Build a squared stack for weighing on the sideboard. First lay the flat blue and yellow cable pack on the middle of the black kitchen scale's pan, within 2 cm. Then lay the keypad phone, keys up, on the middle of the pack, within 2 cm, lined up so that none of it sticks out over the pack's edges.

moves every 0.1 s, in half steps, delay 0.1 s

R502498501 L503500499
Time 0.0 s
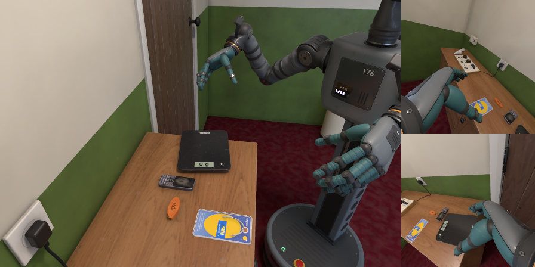C535 R513598462503565424401512506096t515488623i521606624m504606625r487607622l472604602e571617520 L556586347423559525535506594096t515512623i521394624m504394625r487393622l472396602e643607335

R502494501 L503496499
R503484499e500484500 L502484501e500486500
R503470499e503470499 L502470501e500470500
R504458502e500458500 L504458502e500460500
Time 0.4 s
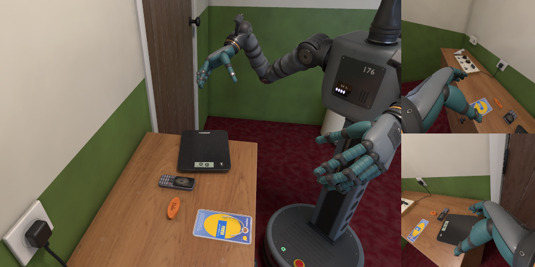C535 R513596462503565424401512506096t515488623i521606624m504606625r487607622l472604602e571615520 L556583347423559525535506594096t515512623i521394624m504394625r487393622l472396602e642606335

R504448502e495452502 L504448500e494454498
R502446501e492450503 L503446499e493452497
R503454499e495454502 L503454499e496456498
R503460499e498460499 L502460501e500462500
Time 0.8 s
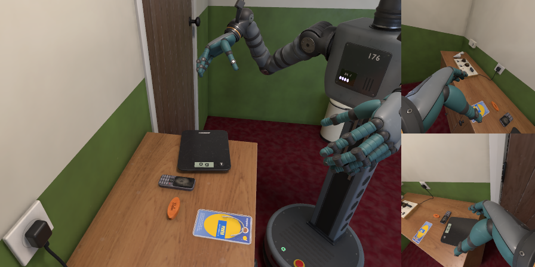C535 R513585462503565424401512506096t515488623i521606624m504606625r487607622l472604602e570605520 L556572347423559525535506594096t515512623i521394624m504394625r487393622l472396602e641596334

R503462499e501460498 L504462502e502462501
R504460502e502460501 L504460502e502462501
R504460502e500460500 L503460499e500462500
R503460499e500460500 L503460499e500462500
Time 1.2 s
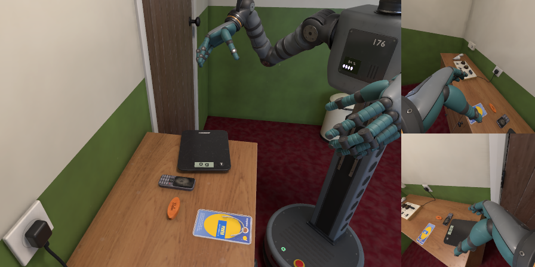C535 R513576462503565424401512506096t515488623i521606624m504606625r487607622l472604602e570596520 L556563347423559525535506594096t515512623i521394624m504394625r487393622l472396602e642587335

R503460499e500460500 L502462501e502462501
R502468501e505464498 L502468501e506466502
R504480502e508478497 L504480500e507478503
L504492500e506492502
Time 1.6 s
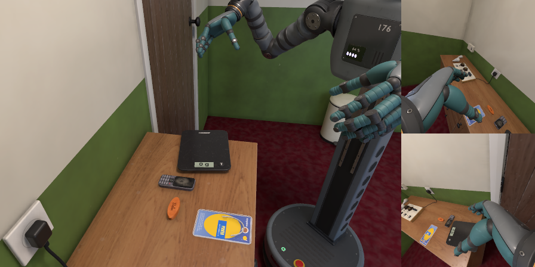C535 R513569462504565424401512506096t515488623i521606624m504606625r487607622l472604602e570588520 L556556347423559525535506594096t515512623i521394624m504394625r487393622l472396602e642578335

R503498499
hold
hold
hold
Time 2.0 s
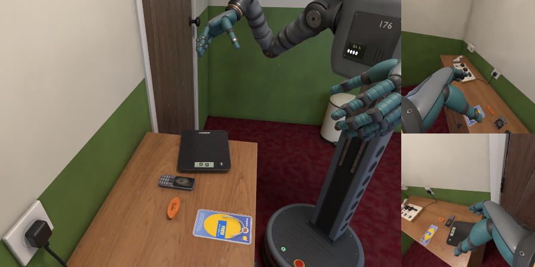C535 R513568462504565424401512506096t515488623i521606624m504606625r487607622l472604602e571587520 L556556347423559525535506594096t515512623i521394624m504394625r487393622l472396602e643577335

Rm500499500
Ri498500500m500488501r500494501l500499500
Ri496500500m500457488r500467498l502482507
Ri495500500m502442464r502439474l505451500
Rm502458455r502446453l507438474
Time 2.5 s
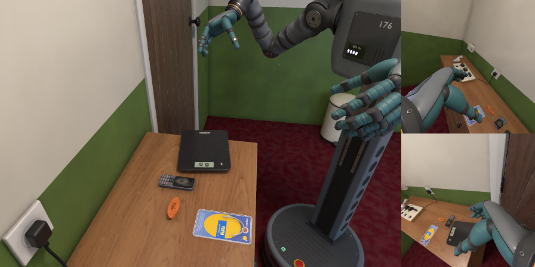C535 R513568462503565424401512506087t515488623i518605624m504574620r487583622l473592607e571587520 L556556347423559525535506594096t515512623i521394624m504394625r487393622l472396602e643577335

Ri498500500m502482466r504471452l505458454
Rr502493474l503487462
Rm500498493r500499492l501500483
Rr500500495l501500494
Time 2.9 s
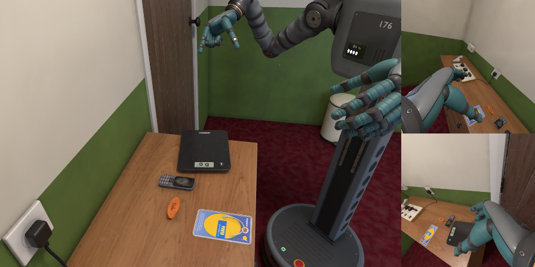C535 R513568462503565424401512506072t515488623i515605624m506544578r490539571l478539564e571587520 L556556347423559525535506594096t515512623i521394624m504394625r487393622l472396602e643577335

Rr500501496l500500496
R504498495496500498500l500500498
R503498488491498496500l500500499
R502496479483496493500
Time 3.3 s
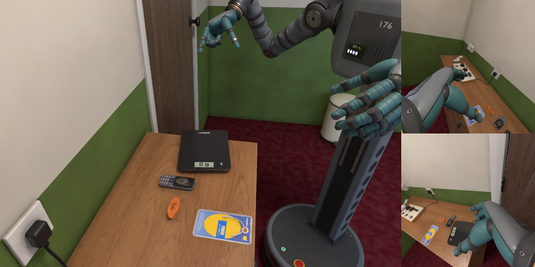C535 R513568461504563423401513506072t515488623i515606624m506543575r490540567l479539560e571587520 L556556347423559525535506594096t515512623i521394624m504394625r487393622l472396602e643577335

R502494468477496488500
R501492460470494483500
R502488453463492480500e494510489
R501484449456494476500e495512487
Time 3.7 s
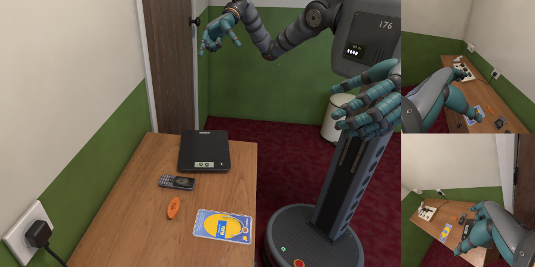C535 R513566453514546412403524498072t515488623i515606624m506543575r490540567l479539560e570589517 L556556347423559525535506594096t515512623i521394624m504394625r487393622l472396602e643577335

R501478444450494469500e490514483
R499474439446492463500e486516477
R494470439443490455500e485516472
R491466442437490448500e486516471
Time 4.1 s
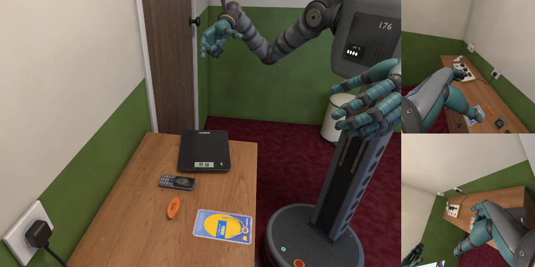C535 R513560439526505404413544479072t515488623i515606624m506543575r490540567l479539560e568592514 L556556347423559525535506594096t515512623i521394624m504394625r487393622l472396602e642577335

R486466445435490441500e486518466
R479468446437488433500e483518463
R470472447438488425500e480516459
R459480447438486419500e480516459
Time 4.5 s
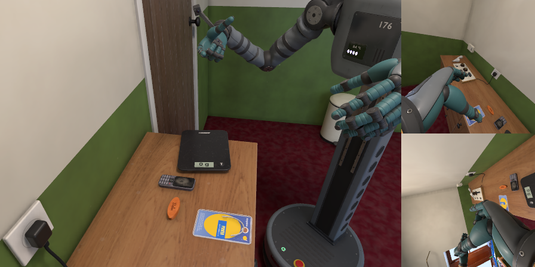C535 R508550427522448418443562446072t515488623i515606624m506543575r490540567l479539560e565596506 L556556347423559525535506594096t515512623i521394624m504394625r487393622l472396602e643577335

R452494444440486413500e479514457
R445510439445484406500e480512455
R444528432449482402500e478508452
R445548423455482398500e477506450
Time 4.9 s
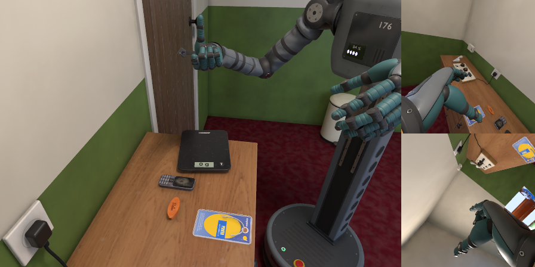C535 R495549415480416449494553416072t515488623i515606624m506543575r490540567l479539560e560599497 L556556347423559525535506594096t515512623i521394624m504394625r487393622l472396602e642577335

R452568411461482395500e478504448
R466580398466480398500e476502443
R486584382472478400500e475498434
R506584369477476402500e475494429
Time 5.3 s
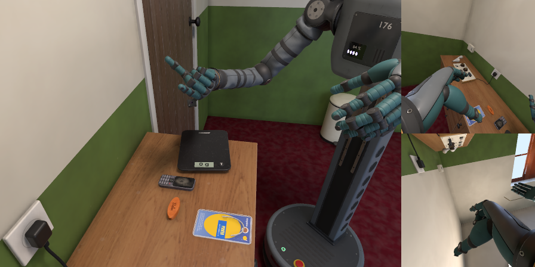C535 R484565394428442463536514408072t515488623i515606624m506543575r490540567l479539560e556600485 L556556347423559525535506594096t515512623i521394624m504394625r487393622l472396602e643577335

R528582362482476406500e475488425
R545582363491478410500
R558586373501482414500
R564594392509488419500
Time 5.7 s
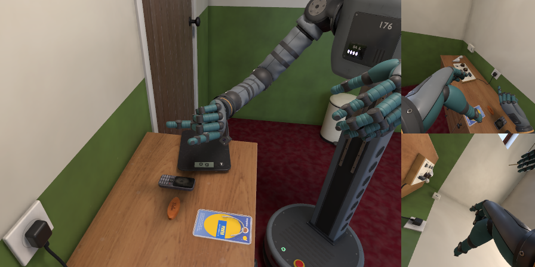C535 R490586364412497453546475415072t515488623i515606624m506543575r490540567l479539560e551598469 L556556347423559525535506594096t515512623i521394624m504394625r487393622l472396602e643577335

R563600415516496424500
R557602439522504429500e481468445
R552600463528512438500e479462450
R543592485529518445500e484464455
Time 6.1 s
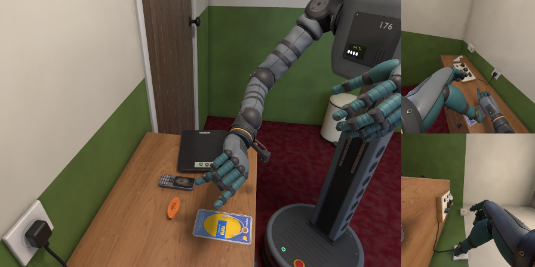C535 R503611346425550457529466411072t515488623i515606624m506543575r490540567l479539560e549593455 L556556347423559525535506594096t515512623i521394624m504394625r487393622l472396602e643577335

R537580500530520454500e487468458
R528568511528522464500e490470461
R521554517525524471500e493472465
R515542521522524477500e496474468
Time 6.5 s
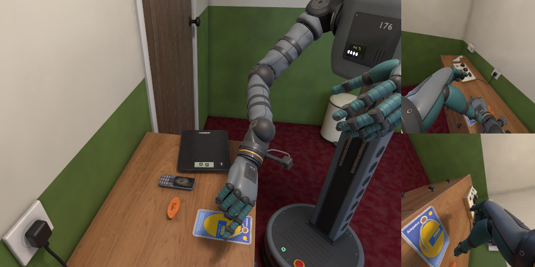C535 R511629348441579482504481402072t515488623i515606624m506543575r490540567l479539560e546587446 L556556347423559525535506594096t515512623i521394624m504394625r487393622l472396602e643577335

R510532523520522482500e498476473
R505524524516520487500e498480478
R502516520512516492500e501484481
R501510518509512495500e502488486
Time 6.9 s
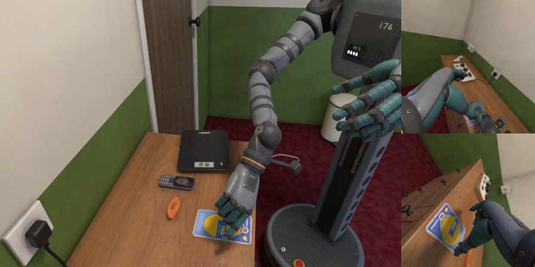C535 R513637353450586503486496401072t515488623i515606624m506543575r490540567l479539560e545582441 L556556347423559525535506594096t515512623i521394624m504394625r487393622l472396602e642577335

R501506513506508496500e502492490
hold
hold
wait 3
R502496505
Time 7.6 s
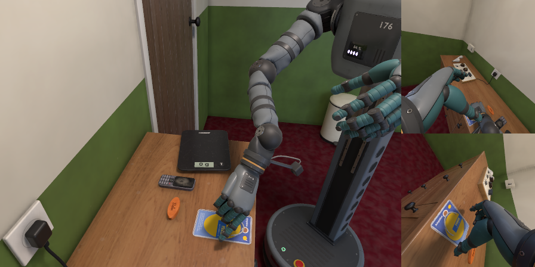C535 R513638355452587509481500402072t515488623i515606624m506543575r490540567l479539560e545581440 L556556347423559525535506594096t515512623i521394624m504394625r487393622l472396602e643577335

hold
R502498505
hold
hold
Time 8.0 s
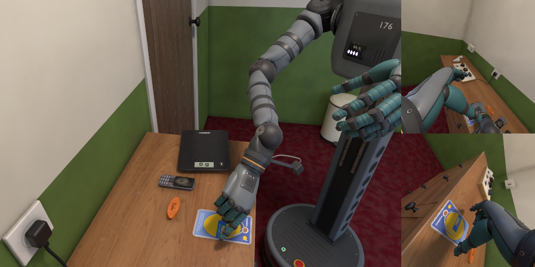C535 R513638355452587509481500402072t515488623i515606624m506543575r490540567l479539560e545581440 L556556347423559525535506594096t515512623i521394624m504394625r487393622l472396602e643577335

Rt500502501i500498501
R500504504t500505501i500496501m500500499r500500499
R500508504t500502501i500498501
R500510504
R500510504
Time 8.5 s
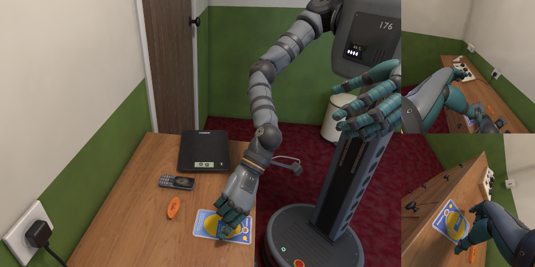C535 R513639355452587509481500402066t515491624i515600626m506543574r490540566l479539560e545581440 L556556347423559525535506594096t515512623i521394624m504394625r487393622l472396602e643577335

R502510505
R502508505
R500508504
R500510504
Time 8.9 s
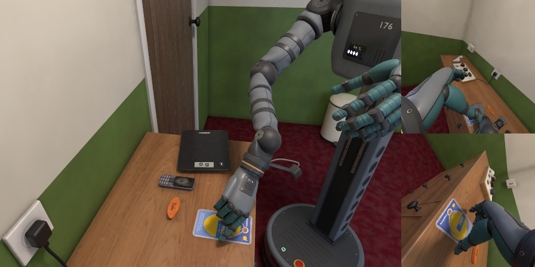C535 R513642356452587509481500402067t515490624i515602625m506543574r490540566l479539560e546582440 L556556347423559525535506594096t515512623i521394624m504394625r487393622l472396602e643577335

R501510503
R501508503
R500508504
R500510504
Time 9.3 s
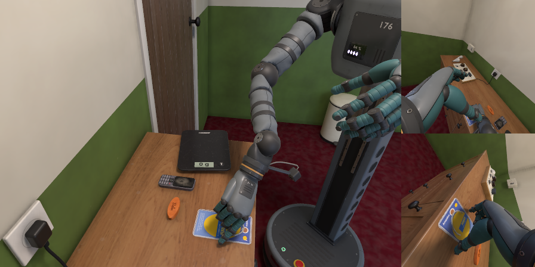C535 R513644356452587509481500402067t515490624i515602625m506543574r490540566l479539560e547583440 L556556347423559525535506594096t515512623i521394624m504394625r487393622l472396602e643577335

R500510504
R501508503499500502500
R503508503
R503512503i500502499
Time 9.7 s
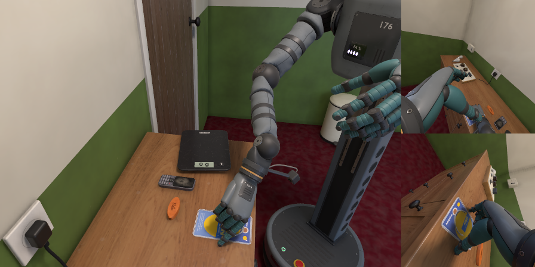C535 R513646356451587509481499402068t515490623i515602625m506543574r490540566l479539560e548584439 L556556347423559525535506594096t515512623i521394624m504394625r487393622l472396602e643577335

R501498503
Ri501503499
Rt502501501i501504499
R500500504i501505498
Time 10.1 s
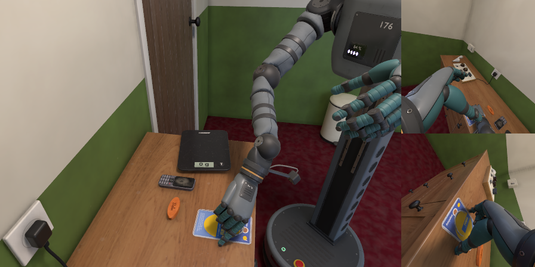C535 R513646355451587509481499402067t514489623i515601625m506543574r490540566l479539560e548584439 L556556347423559525535506594096t515512623i521394624m504394625r487393622l472396602e643577335

Rt502502501
Ri501503499
Rt501503501i500501500
R500500504t501508501i500494501
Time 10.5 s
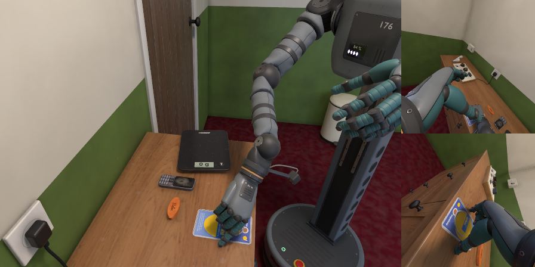C535 R513646355451587509481499402068t515490624i515603625m506543574r490540566l479539560e548584439 L556556347423559525535506594096t515512623i521394624m504394625r487393622l472396602e643577335

R500502504t501513501i500488501
Ri500488500
Rt502505501i501495501l500500499
Rt502509501i501492501m500500497r500500497l500500497
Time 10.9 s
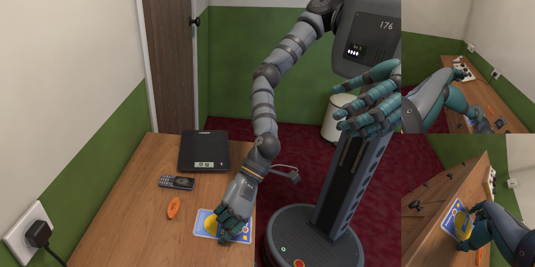C535 R513646356451587509481499402056t513498624i514594625m506543574r490540566l479539560e548584439 L556555347423559525535506594096t515512623i521394624m504394625r487393622l472396602e643577335

Rl501500497
Rt502510501i501492501m501500497r500500497
Ri501491501m501500497r500500497l501501497
Rt503510501m500500497
Rm500500497r500500497l500500498
R501498503500500500500m500500497r500500497l500500498
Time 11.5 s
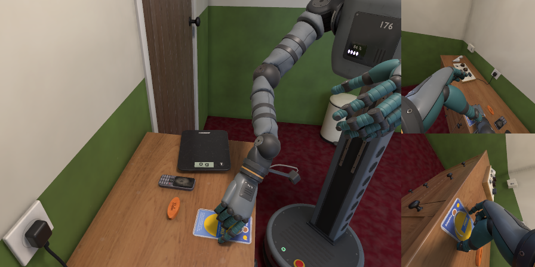C535 R513645355451587508481499402055t513499624i514594625m507543569r491540561l479540555e548584439 L556556347423559525535506594096t515512623i521394624m504394625r487393622l472396602e643577335

R500488504
R499474508m500500497r499501498l500501498
R497454523500500500500
R498440542t499509501m500501498r500501499
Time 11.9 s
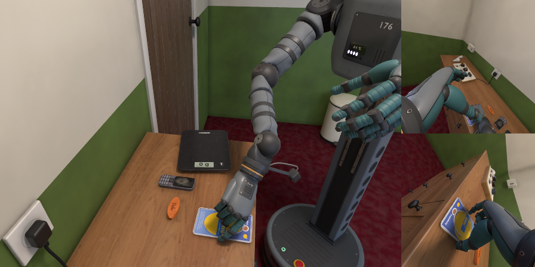C535 R513643356451587509481499402054t515499624i515594625m507543566r490540558l479540553e547583440 L556556347423559525535506594096t515512623i521394624m504394625r487393622l472396602e643577335

R494444567500498500500
R490458587501494498500m500501499r500501499l500501499
R490474599501492498500
R490488604500492500500e476484602
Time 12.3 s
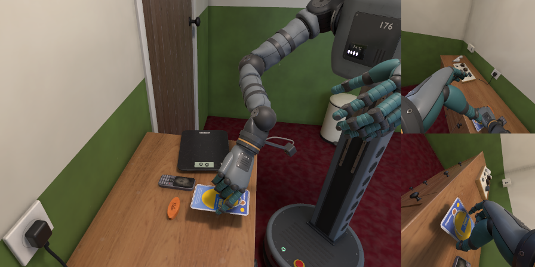C535 R511632369451587508484499401055t514499625i515594625m507545564r490541557l479541552e538581456 L556555347423559525535506594096t515512623i521394624m504394625r487393622l472396602e643577335

R489496606500494500500r500501499
R490500604500494500500
R490500604501494498500
R490500604501492498500
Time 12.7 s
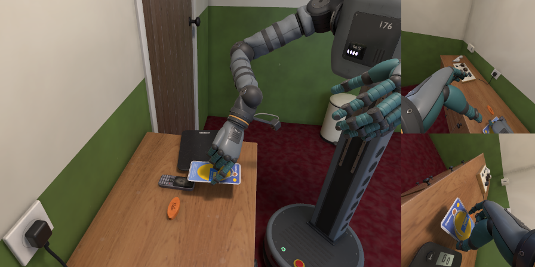C535 R508630391450587505489499401055t514499625i515594625m507545563r490542556l478542551e535577479 L556556347423559525535506594096t515512623i521394624m504394625r487393622l472396602e643577335

R488500603500492500500
R488502603502494501500
R490506599502494501500
R493512592500494500500
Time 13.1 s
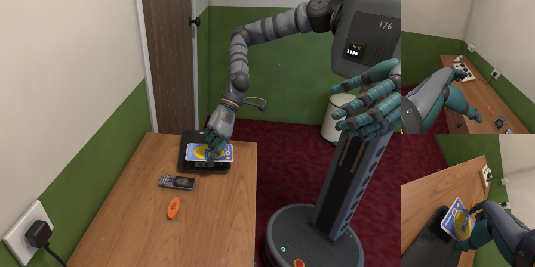C535 R505630414450587502494499400055t514499625i515594625m507545563r490542556l478542551e538570501 L556556347423559525535506594096t515512623i521394624m504394625r487393622l472396602e643577335

R493518579
R495520565
R496522548
R498526532
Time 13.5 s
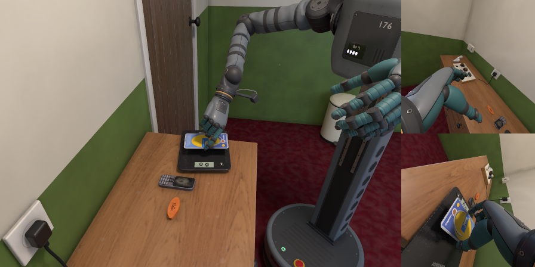C535 R503634431450587501497499400055t514499625i515594625m507545563r490542556l478542551e543563513 L556555347423559525535506594096t515512623i521394624m504394625r487393622l472396602e643577335

R500518515
R502506505
hold
hold
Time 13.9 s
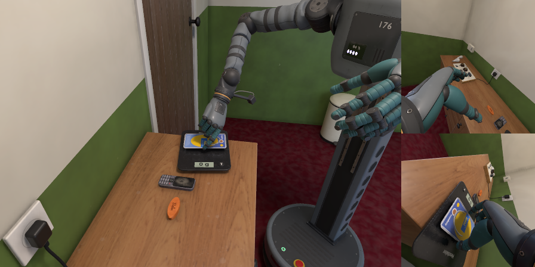C535 R502638436450587501497499400055t514499625i515594625m507545563r490542556l478542551e545563514 L556556347423559525535506594096t515512623i521394624m504394625r487393622l472396602e643577335

hold
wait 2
R503500497
hold
hold
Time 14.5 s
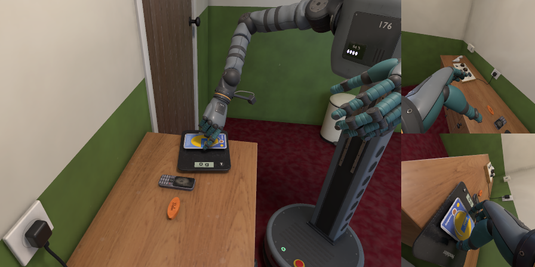C535 R503638435450587501497499400055t514499625i515594625m507545563r490542556l478542551e545563514 L556556347423559525535506594096t515512623i521394624m504394625r487393622l472396602e643577335

Rt499509501i501491501r499501500
R503502499500498500500
R503506499
R503508499
R503510499
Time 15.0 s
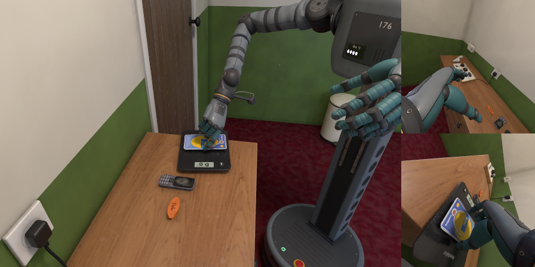C535 R502638435450587501498499400055t513499625i516594626m507545563r490543556l478542551e544563514 L556556347423559525535506594096t515512623i521394624m504394625r487393622l472396602e643577335

R503510499
R502508501500498500500
R502508501
R503510499
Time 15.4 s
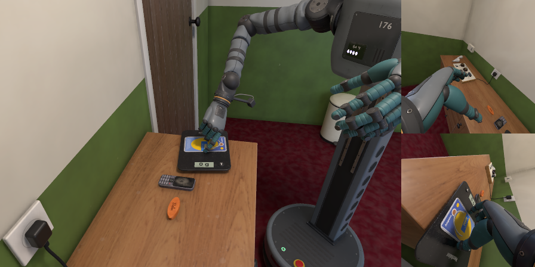C535 R502641435451587500499499400055t513499625i516594625m507545563r490543556l478542551e544564513 L556556347423559525535506594096t515512623i521394624m504394625r487393622l472396602e643577335

R502498501
Rt502510501
hold
hold
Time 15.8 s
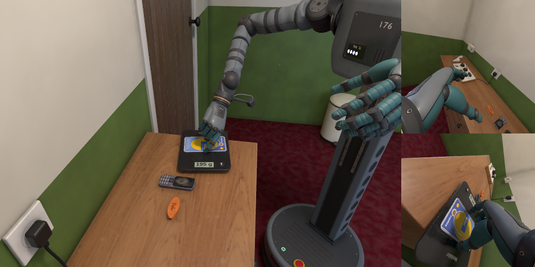C535 R502641435451587500499499400055t513499625i515593626m507545563r490543556l478542551e544564513 L556556347423559525535506594096t515512623i521394624m504394625r487393622l472396602e643577335

hold
hold
R504500500t500507501i500493501
R504502500t500502500i500498500
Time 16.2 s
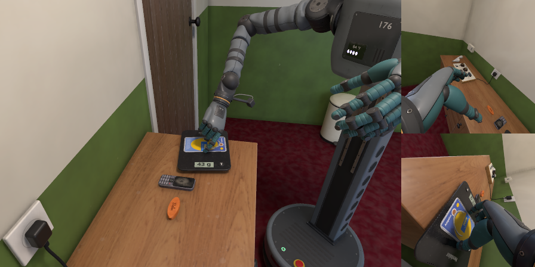C535 R502641435451587500499499400055t514499625i515594626m507545563r490543556l478542551e544564513 L556556347423559525535506594096t515512623i521394624m504394625r487393622l472396602e643577335

R504500500t500499500i500501500
R502498501t500499500
R502496501t500498500i500502500
R502492501t500498500i500502500
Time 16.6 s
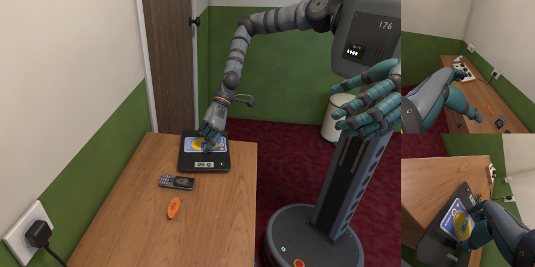C535 R503641435451587500499499400058t514497624i515595625m507545563r490543556l478542551e544565513 L556556347423559525535506594096t515512623i521394624m504394625r487393622l472396602e643577335

R502484501t500495500i500506500m500500502r500499501l500499501
R504476502t501496500m500499505r500500503
R504472502m500500506r500498506l501498505
R503472499m500500506r500499503l501499504
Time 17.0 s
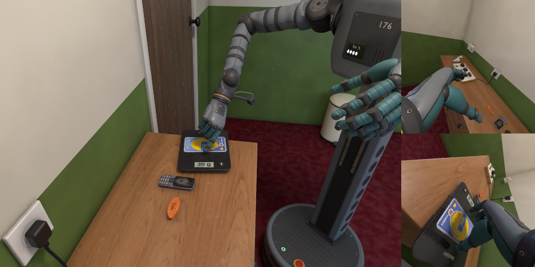C535 R503638435451587500499499400066t514492624i515602625m507544565r490542557l478541552e544563514 L556556347423559525535506594096t515512623i521394624m504394625r487393622l472396602e643577335

R503482499m500500506r501497504l501498504
Rt500499500r500498504l501499503
hold
Rr500500502
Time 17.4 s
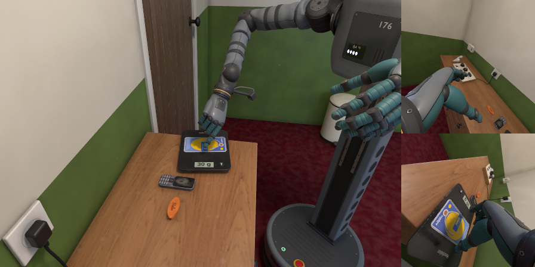C535 R503634435451587500499500400065t515492624i515601625m507544573r490539563l479538557e544561515 L556556347423559525535506594096t515512623i521394624m504394625r487393622l472396602e643577335

R501496498t501503500i500499500m500500501r500501502l500501502
R497484490t500508500i500493500
R489474478500502500500t500512500i500491500
R475474455500504500500t500507500i500493499
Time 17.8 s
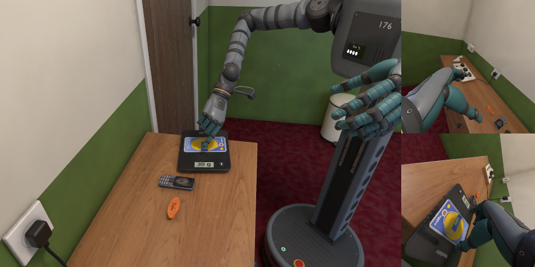C535 R502632434451587500499499400060t515495624i515597626m507544574r490540566l479539559e544560515 L556556347423559525535506594096t515512623i521394624m504394625r487393622l472396602e643577335

R460480434500508500500t500505500i500499499
R455484421500510500500
R452488416500512500500t500507500i500495500m500500499r500500499l500500499
R451494413499512502500t500501500i500497500m500499500r500500499l500499500
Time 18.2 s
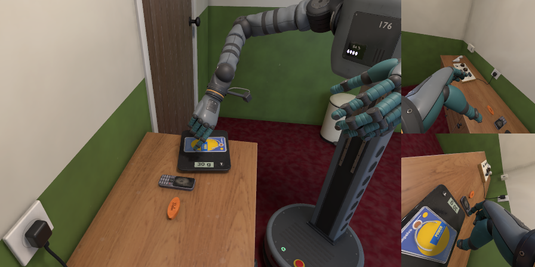C535 R494628421451587503494500400049t515504624i515591625m507544574r490540566l479539560e538565504 L556556347423559525535506594096t515512623i521394624m504394625r487393622l472396602e643577335

R450502415499512502500t500504500i500495500l500500499
R454512423499512502500t500498500i500501500r500500501l500500501
R459522431499512502500
R468532446
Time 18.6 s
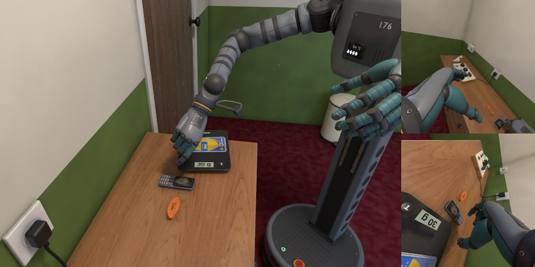C535 R483629402452587507484500401042t515507624i515587625m507543574r490540566l478539559e532571483 L556556347423559525535506594096t515512623i521394624m504394625r487393622l472396602e643577335

R477536460
R486536477499502502500
R492530488
R497518497
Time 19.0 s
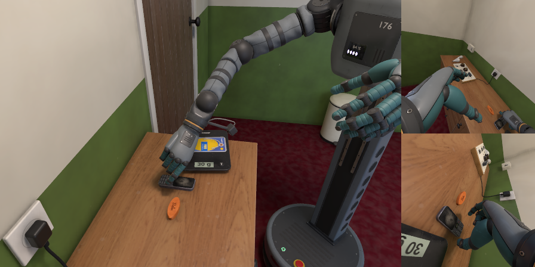C535 R477636393452587509481500402045t515505624i515588625m507543574r490540567l478539560e533575469 L556556347423559525535506594096t515512623i521394624m504394625r487393622l472396602e643577335

hold
hold
R504498502
Re498494495
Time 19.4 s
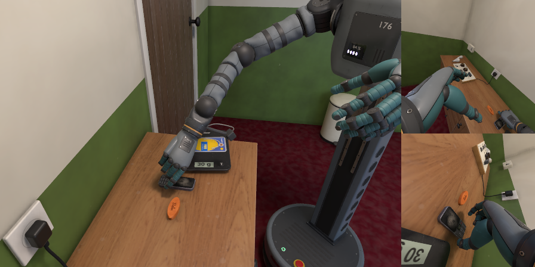C535 R477639392452587509480500402045t515505624i515588625m507543574r490540567l478539560e534576467 L556556347423559525535506594096t515512623i521394624m504394625r487393622l472396602e643577335

R504502502
R502506501498500499500
R504512502
R503510503500498500500
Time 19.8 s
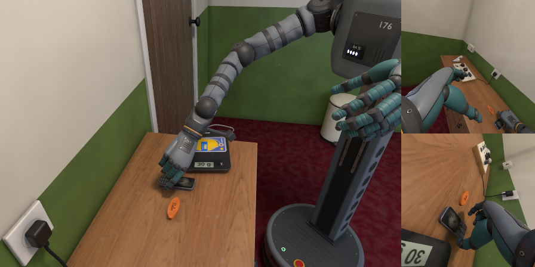C535 R477640392452587509480499402045t515505624i515588625m507543574r490540567l478539560e533576467 L556556347423559525535506594096t515512623i521394624m504394625r487393622l472396602e643577335

R504508502
R504510502
R504510502
R503508503498500499500
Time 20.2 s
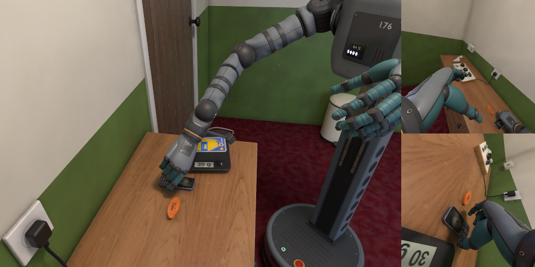C535 R477643392452587509481499402045t515505624i515588625m507543574r490540567l478539560e534577466 L556556347423559525535506594096t515512623i521394624m504394625r487393622l472396602e643577335

R503508503
R503510503
R504510502
R504510502
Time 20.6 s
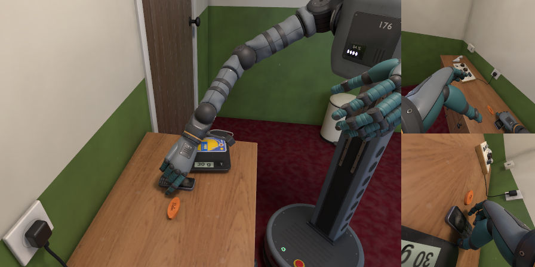C535 R477645392452587508481499402045t515505624i515588625m507543574r490540567l478539560e535578466 L556556347423559525535506594096t515512623i521394624m504394625r487393622l472396602e643577335

R504510502
R501498503
hold
Rt502501500
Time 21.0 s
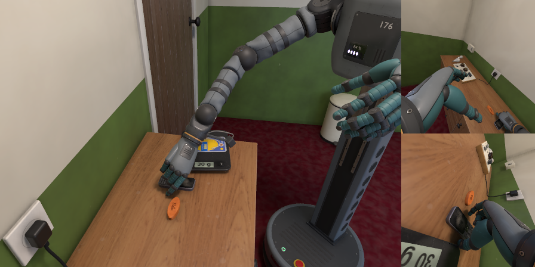C535 R477645392452587508481499402046t514505624i515589625m507543574r490540567l478539560e535578465 L556556347423559525535506594096t515512623i521394624m504394625r487393622l472396602e643577335

hold
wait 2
Rt501503500i500497500
Rt500509500i500491500
Rt500512500i500488500
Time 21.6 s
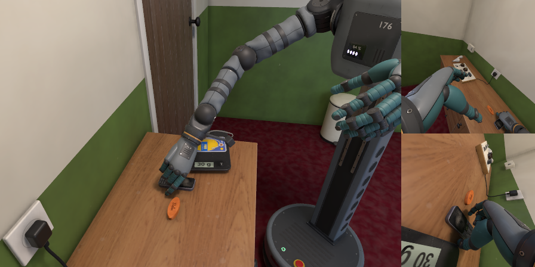C535 R477645392452587508481499402045t515505624i515588625m507543574r490540567l478539560e535578465 L556556347423559525535506594096t515512623i521394624m504394625r487393622l472396602e643577335

Rt501512500i500488500
Rt501501500
Rt501503500m500500499r500500499l501500499
R504500502t502509499i501492499m500500497r500500497l501500497
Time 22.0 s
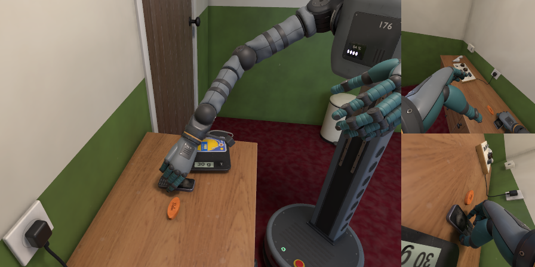C535 R477645392452587508481499402029t514515624i515575625m507543574r490540567l478539560e535578465 L556556347423559525535506594096t515512623i521394624m504394625r487393622l472396602e643577335

Rt501515498i501488497
Rt502514498m500500497r500500497l501500497
Rt502516497i501486497m500500497r500500497l501500497
Rt502516498m500500497r500500497
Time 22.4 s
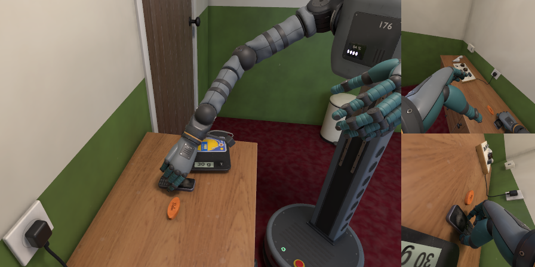C535 R477645392452587508481499402026t514516624i515573625m507543571r490540563l479539557e535578465 L556556347423559525535506594096t515512623i521394624m504394625r487393622l472396602e643577335

R504498502m500500497r500500497l500500498
Rt502515498m500500497r500500497l500500498
hold
Rm500500497r500501497l500501498
hold
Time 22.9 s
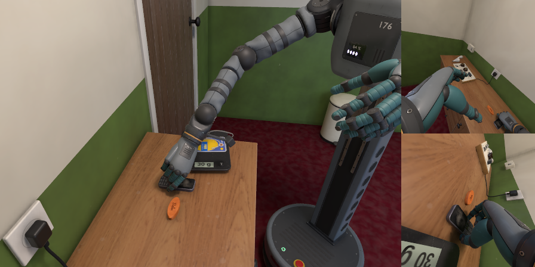C535 R477645392452587508481499402026t514517624i515573625m507543566r490540559l479539553e535578465 L556556347423559525535506594096t515512623i521394624m504394625r487393622l472396602e643577335

R503498503
Rm500501498r500501499l500501499
R503498503
hold
Rm500501499r499501499l500501499
hold
R503488503
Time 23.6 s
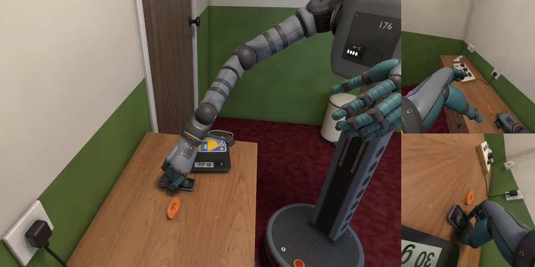C535 R477645392452587508481499402026t514517624i515573625m507544563r490542556l478541551e535578465 L556556347423559525535506594096t515512623i521394624m504394625r487393622l472396602e643577335

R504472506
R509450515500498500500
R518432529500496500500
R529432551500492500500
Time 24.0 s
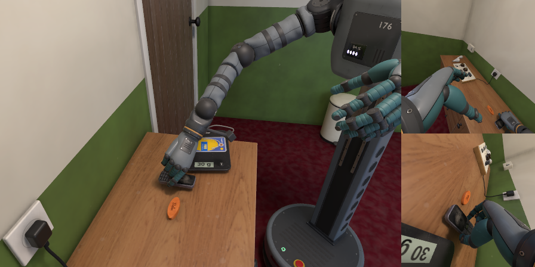C535 R478639393452587508482499402027t515517624i515573625m507545562r490542556l478542551e533576470 L556556347423559525535506594096t515512623i521394624m504394625r487393622l472396602e643577335

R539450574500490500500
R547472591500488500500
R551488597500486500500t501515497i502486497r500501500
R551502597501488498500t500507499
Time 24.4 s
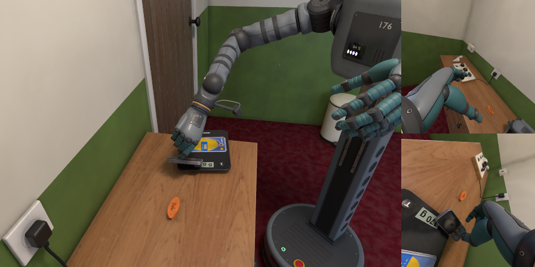C535 R485628408451587504489498401010t516528623i516561623m507545562r490542556l478542551e533569490 L556555347423559525535506594096t515512623i521394624m504394625r487393622l472396602e643577335

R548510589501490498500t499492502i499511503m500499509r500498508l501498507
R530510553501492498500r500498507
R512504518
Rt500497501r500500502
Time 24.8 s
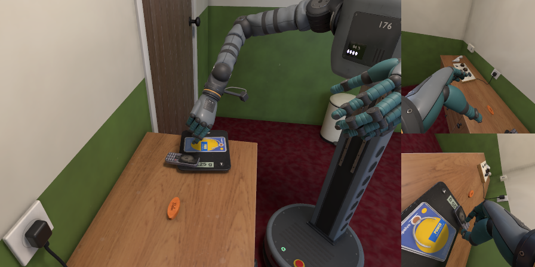C535 R494629425451587500497498400014t515527624i516567625m507544569r490541562l479540556e539564507 L556555347423559525535506594096t515512623i521394624m504394625r487393622l472396602e643577335

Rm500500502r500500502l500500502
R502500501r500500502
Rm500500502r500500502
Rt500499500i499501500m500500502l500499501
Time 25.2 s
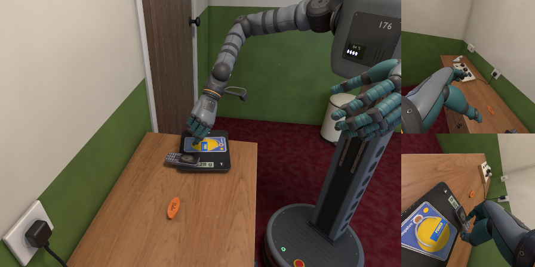C535 R494629425452588500497499400018t515523625i515570625m507544572r490541565l479540559e539564507 L556556347423559525535506594096t515512623i521394624m504394625r487393622l472396602e643577335

R495496491500504500500t500493500i499506500
R482492480500508500500t500488500i500512500
R470494468500514500500t500489500i500511500
R462502461500520500500t500493500
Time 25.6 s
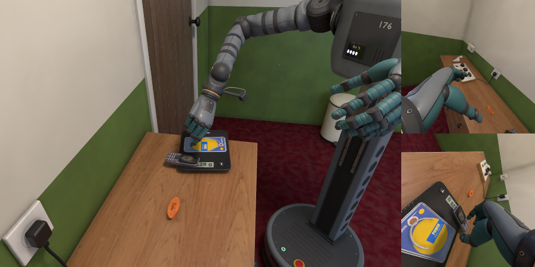C535 R492628423452588501494499400028t515517625i515576625m507544574r490540566l478539560e538565505 L556555347423559525535506594096t515512623i521394624m504394625r487393622l472396602e643577335

R466514462500520500500
R473524470500518500500i500501500
R480528479500514500500
R487526488
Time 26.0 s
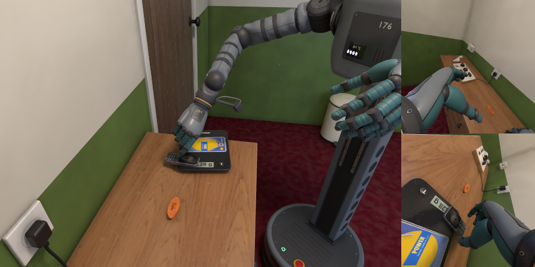C535 R484632415453588509480499402038t515511625i515583625m507544574r490540566l478539560e535571494 L556556347423559525535506594096t515512623i521394624m504394625r487393622l472396602e643577335

R495518496
hold
hold
hold
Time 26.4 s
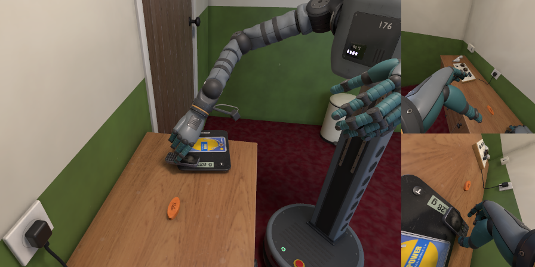C535 R482635414453588510477499403038t515510625i515583625m507544574r490540566l478539560e535573491 L556555347423559525535506594096t515512623i521394624m504394625r487393622l472396602e643577335

R503502499
R504506502500502500500
R504510502
R504508502
R502508501
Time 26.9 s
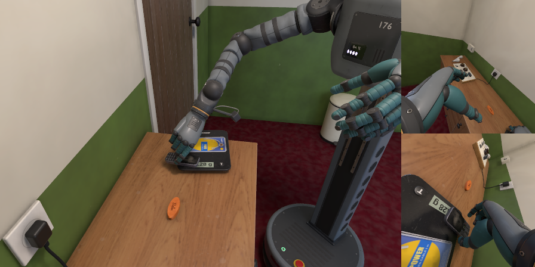C535 R482637414454588510476499403038t515510625i515583625m507544574r490540566l478539560e535574490 L556556347423559525535506594096t515512623i521394624m504394625r487393622l472396602e643577335

R502508501
R502510501
R504510502
R504510502
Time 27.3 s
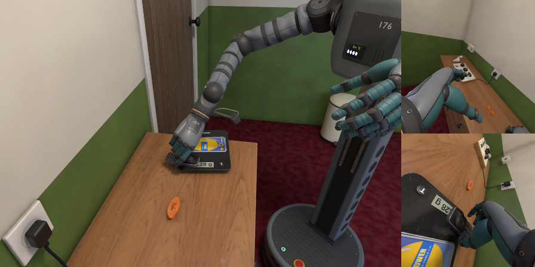C535 R482639414454588510476499403038t515510625i515583625m507544574r490540566l478539560e536575490 L556556347423559525535506594096t515512623i521394624m504394625r487393622l472396602e643577335

R502508501
R502504501
hold
hold
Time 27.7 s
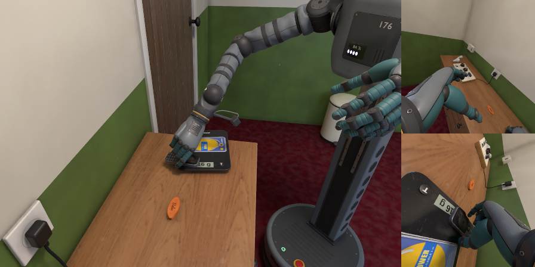C535 R482641413453588510477499403039t514510625i515583625m507544574r490540566l478539560e536576489 L556555347423559525535506594096t515512623i521394624m504394625r487393622l472396602e643577335

Rt501504500i500496500
Rt501509500i500490500
Rt501512500i500488500
Rt502511500i500495500
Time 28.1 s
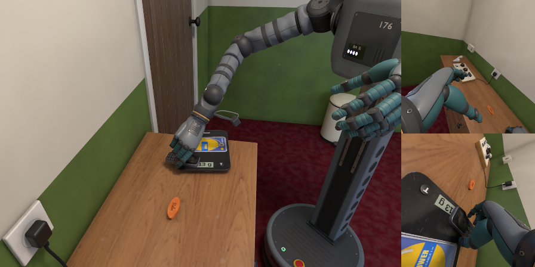C535 R482641414454588511476499403035t513512625i515579625m507544574r490540566l478539560e536576489 L556556347423559525535506594096t515512623i521394624m504394625r487393622l472396602e643577335

R502502501t502501500
Rt502503499i501493499m500500499r500500499l501500499
Rt503508499i502487498m500500497r500500497l501500497
Rt503513498i502485497
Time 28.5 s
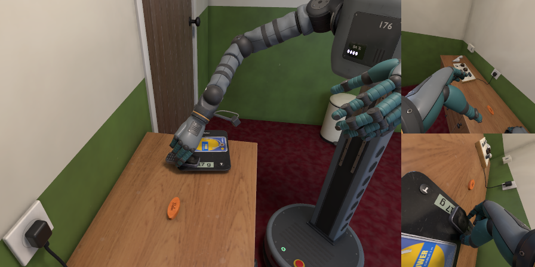C535 R482641413453588511477499403028t513516624i515574626m507544574r490540566l478539560e536576489 L556556347423559525535506594096t515512623i521394624m504394625r487393622l472396602e643577335

Rm500500497r500500497l501500497
Rt502516498i501485497m500500497r500500497l501501497
Rm500500497
Rm500500497r500500497l500500498
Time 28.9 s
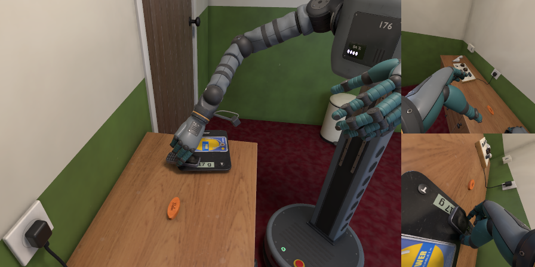C535 R482641413453588511476499403027t513516624i515572625m507544570r490540562l479539556e536576489 L556556347423559525535506594096t515512623i521394624m504394625r487393622l472396602e643577335

Rm500500497l500500498
R501496503m500500497r500501497l500500498
R502478505
R511458511500496500500t502512498i502488497m500500497r500501498l500501499
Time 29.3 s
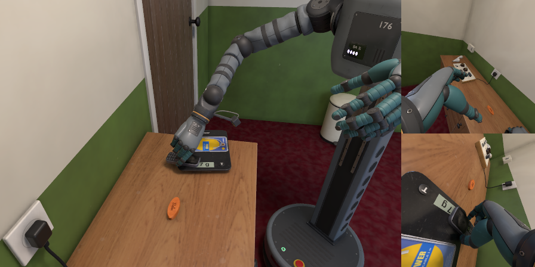C535 R482641413454588511476499403027t513516624i514572625m507544566r490540558l479540553e536576489 L556556347423559525535506594096t515512623i521394624m504394625r487393622l472396602e643577335

R529444529500486500500t500508499i501493499m500501498r500501499l500501499
R548448552500478500500t500509499i501492499r500502499
R562470566500474500500t500511499i501491499l500501499
R566494570500474500500t501512499i502488498
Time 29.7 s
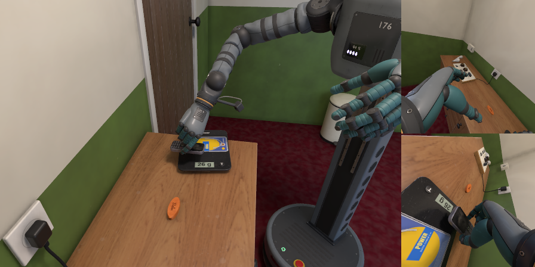C535 R488631420453588506486499401028t514516624i515573626m507545563r490542557l478541552e537569500 L556556347423559525535506594096t515512623i521394624m504394625r487393622l472396602e643577335

R559512563498478499500t501513498i502487497
R547524549500484500500t501514498i502485497
R533530531501490498500t501515497i502484496
R521528517
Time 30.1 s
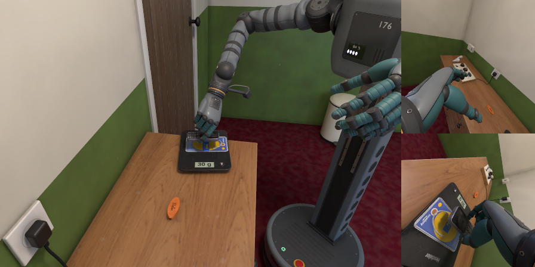C535 R500632433452588498502499400027t514516625i515572626m507545563r490543556l478541551e543561513 L556555347423559525535506594096t515512623i521394624m504394625r487393622l472396602e643577335

R510516508r499500499
Ri501486497
hold
hold
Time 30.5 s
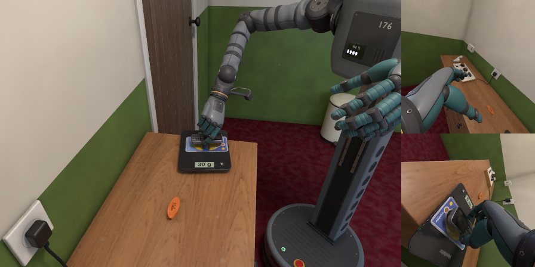C535 R502636435453588497504499400027t514516624i516572625m507545563r490543556l478541551e544562514 L556556347423559525535506594096t515512623i521394624m504394625r487393622l472396602e643577335

hold
hold
R503498499
R502498496
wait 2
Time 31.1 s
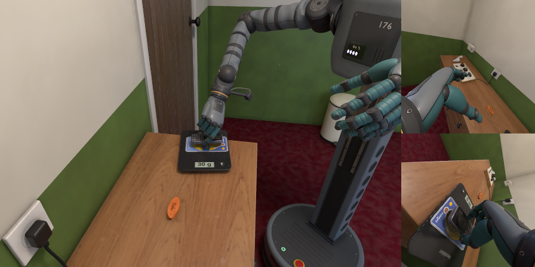C535 R502636435453588497504499400027t514516624i515572625m507545563r490543556l478541551e544562514 L556556347423559525535506594096t515512623i521394624m504394625r487393622l472396602e643577335

hold
R504500502
R504504502t500516498i502485497
R504508502
R504510500
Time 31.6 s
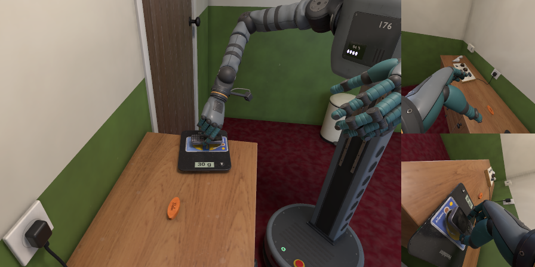C535 R502637435453588497504499400027t513516624i515572626m507545563r490543556l478542551e544562514 L556555347423559525535506594096t515512623i521394624m504394625r487393622l472396602e643577335

R504510500
R502510501
R502510501
R504498502
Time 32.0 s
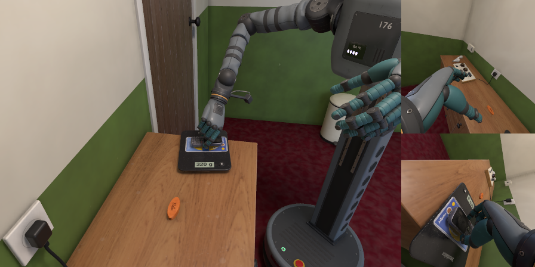C535 R502639435453588497504498400027t513516624i515572626m507545563r490543556l478542551e544563514 L556555347423559525535506594096t515512623i521394624m504394625r487393622l472396602e643577335

hold
hold
hold
hold
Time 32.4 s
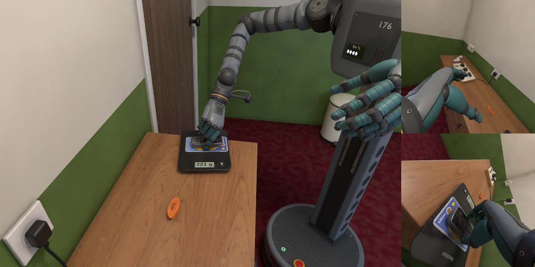C535 R502638435453588497504499400027t513516624i516572626m507545563r490543556l478542551e544563514 L556556347423559525535506594096t515512623i521394624m504394625r487393622l472396602e643577335

hold
Rt501512498i501488497
R503498503t500504500i500496500
R504496502t500499500i500501500
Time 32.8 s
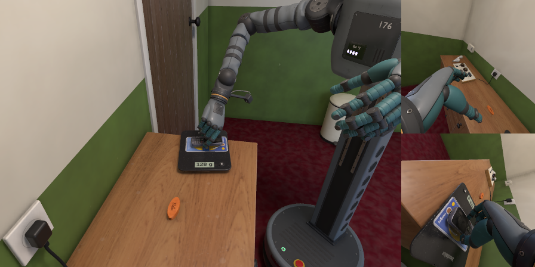C535 R502638435453588497504499400027t513516624i515572626m507545563r490543556l478541551e544563514 L556556347423559525535506594096t515512623i521394624m504394625r487393622l472396602e643577335

R503494499t500499500i500501500
Rt500498500i500502500
R502492501t500498500i500502500
R504478502t500495500i500507500m500500502r500499501l500499501
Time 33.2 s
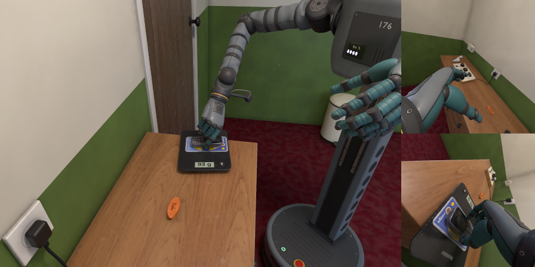C535 R502638435453588497504499400031t513514625i515575626m507545563r490543556l478542551e544563514 L556555347423559525535506594096t515512623i521394624m504394625r487393622l472396602e643577335

R504462500t501491500i500511500m500499505r500499502
R503440499t502494500i500510500m500500506r500498506l501498505
R502420501m500500506r500499504l501499504
R504414500t501500500m499500506l501498504
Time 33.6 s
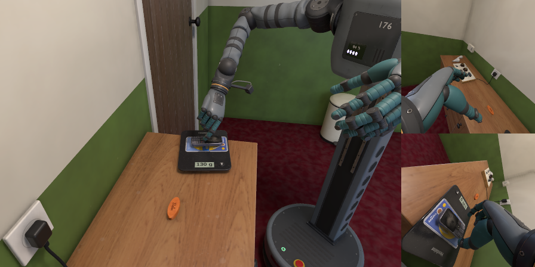C535 R502627435453588497504499400043t514507625i515586626m507544569r490541560l478540554e545559516 L556556347423559525535506594096t515512623i521394624m504394625r487393622l472396602e643577335

R504418500r500500502l501500504
R503430499
R502448501r500500502
R502472501r500500502l500500501
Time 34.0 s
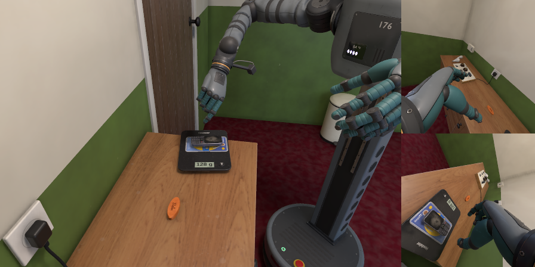C535 R502611435453588497504499400044t515507625i515587626m506544574r490541563l479539558e547552519 L556556347423559525535506594096t515512623i521394624m504394625r487393622l472396602e643577335

R503490499r500500502l500500501
Rr500500502
hold
hold
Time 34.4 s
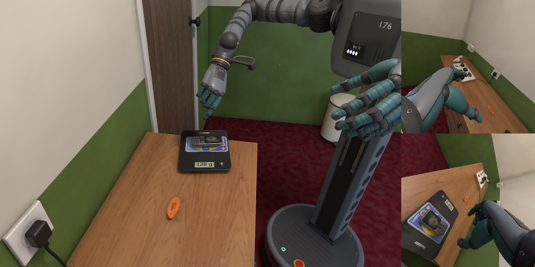C535 R502608435453588498504499400044t515507625i515587626m506544574r490541565l478539560e547551520 L556556347423559525535506594096t515512623i521394624m504394625r487393622l472396602e643577335

Rr500499501
hold
hold
hold
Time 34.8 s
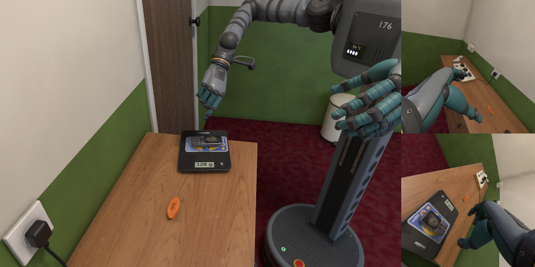C535 R502608435453588497504499400044t515507625i515587626m506544574r490540566l479539560e547551520 L556556347423559525535506594096t515512623i521394624m504394625r487393622l472396602e643577335

hold
hold
hold
hold
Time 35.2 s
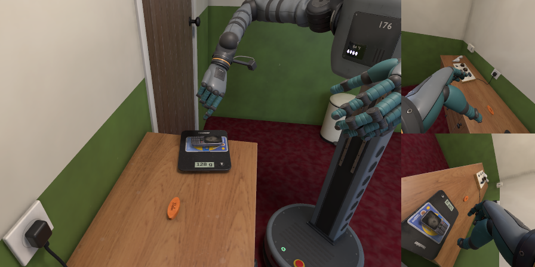C535 R502608435453588497504499400044t515507625i515587626m506544574r490540566l479539560e547551520 L556556347423559525535506594096t515512623i521394624m504394625r487393622l472396602e643577335

done
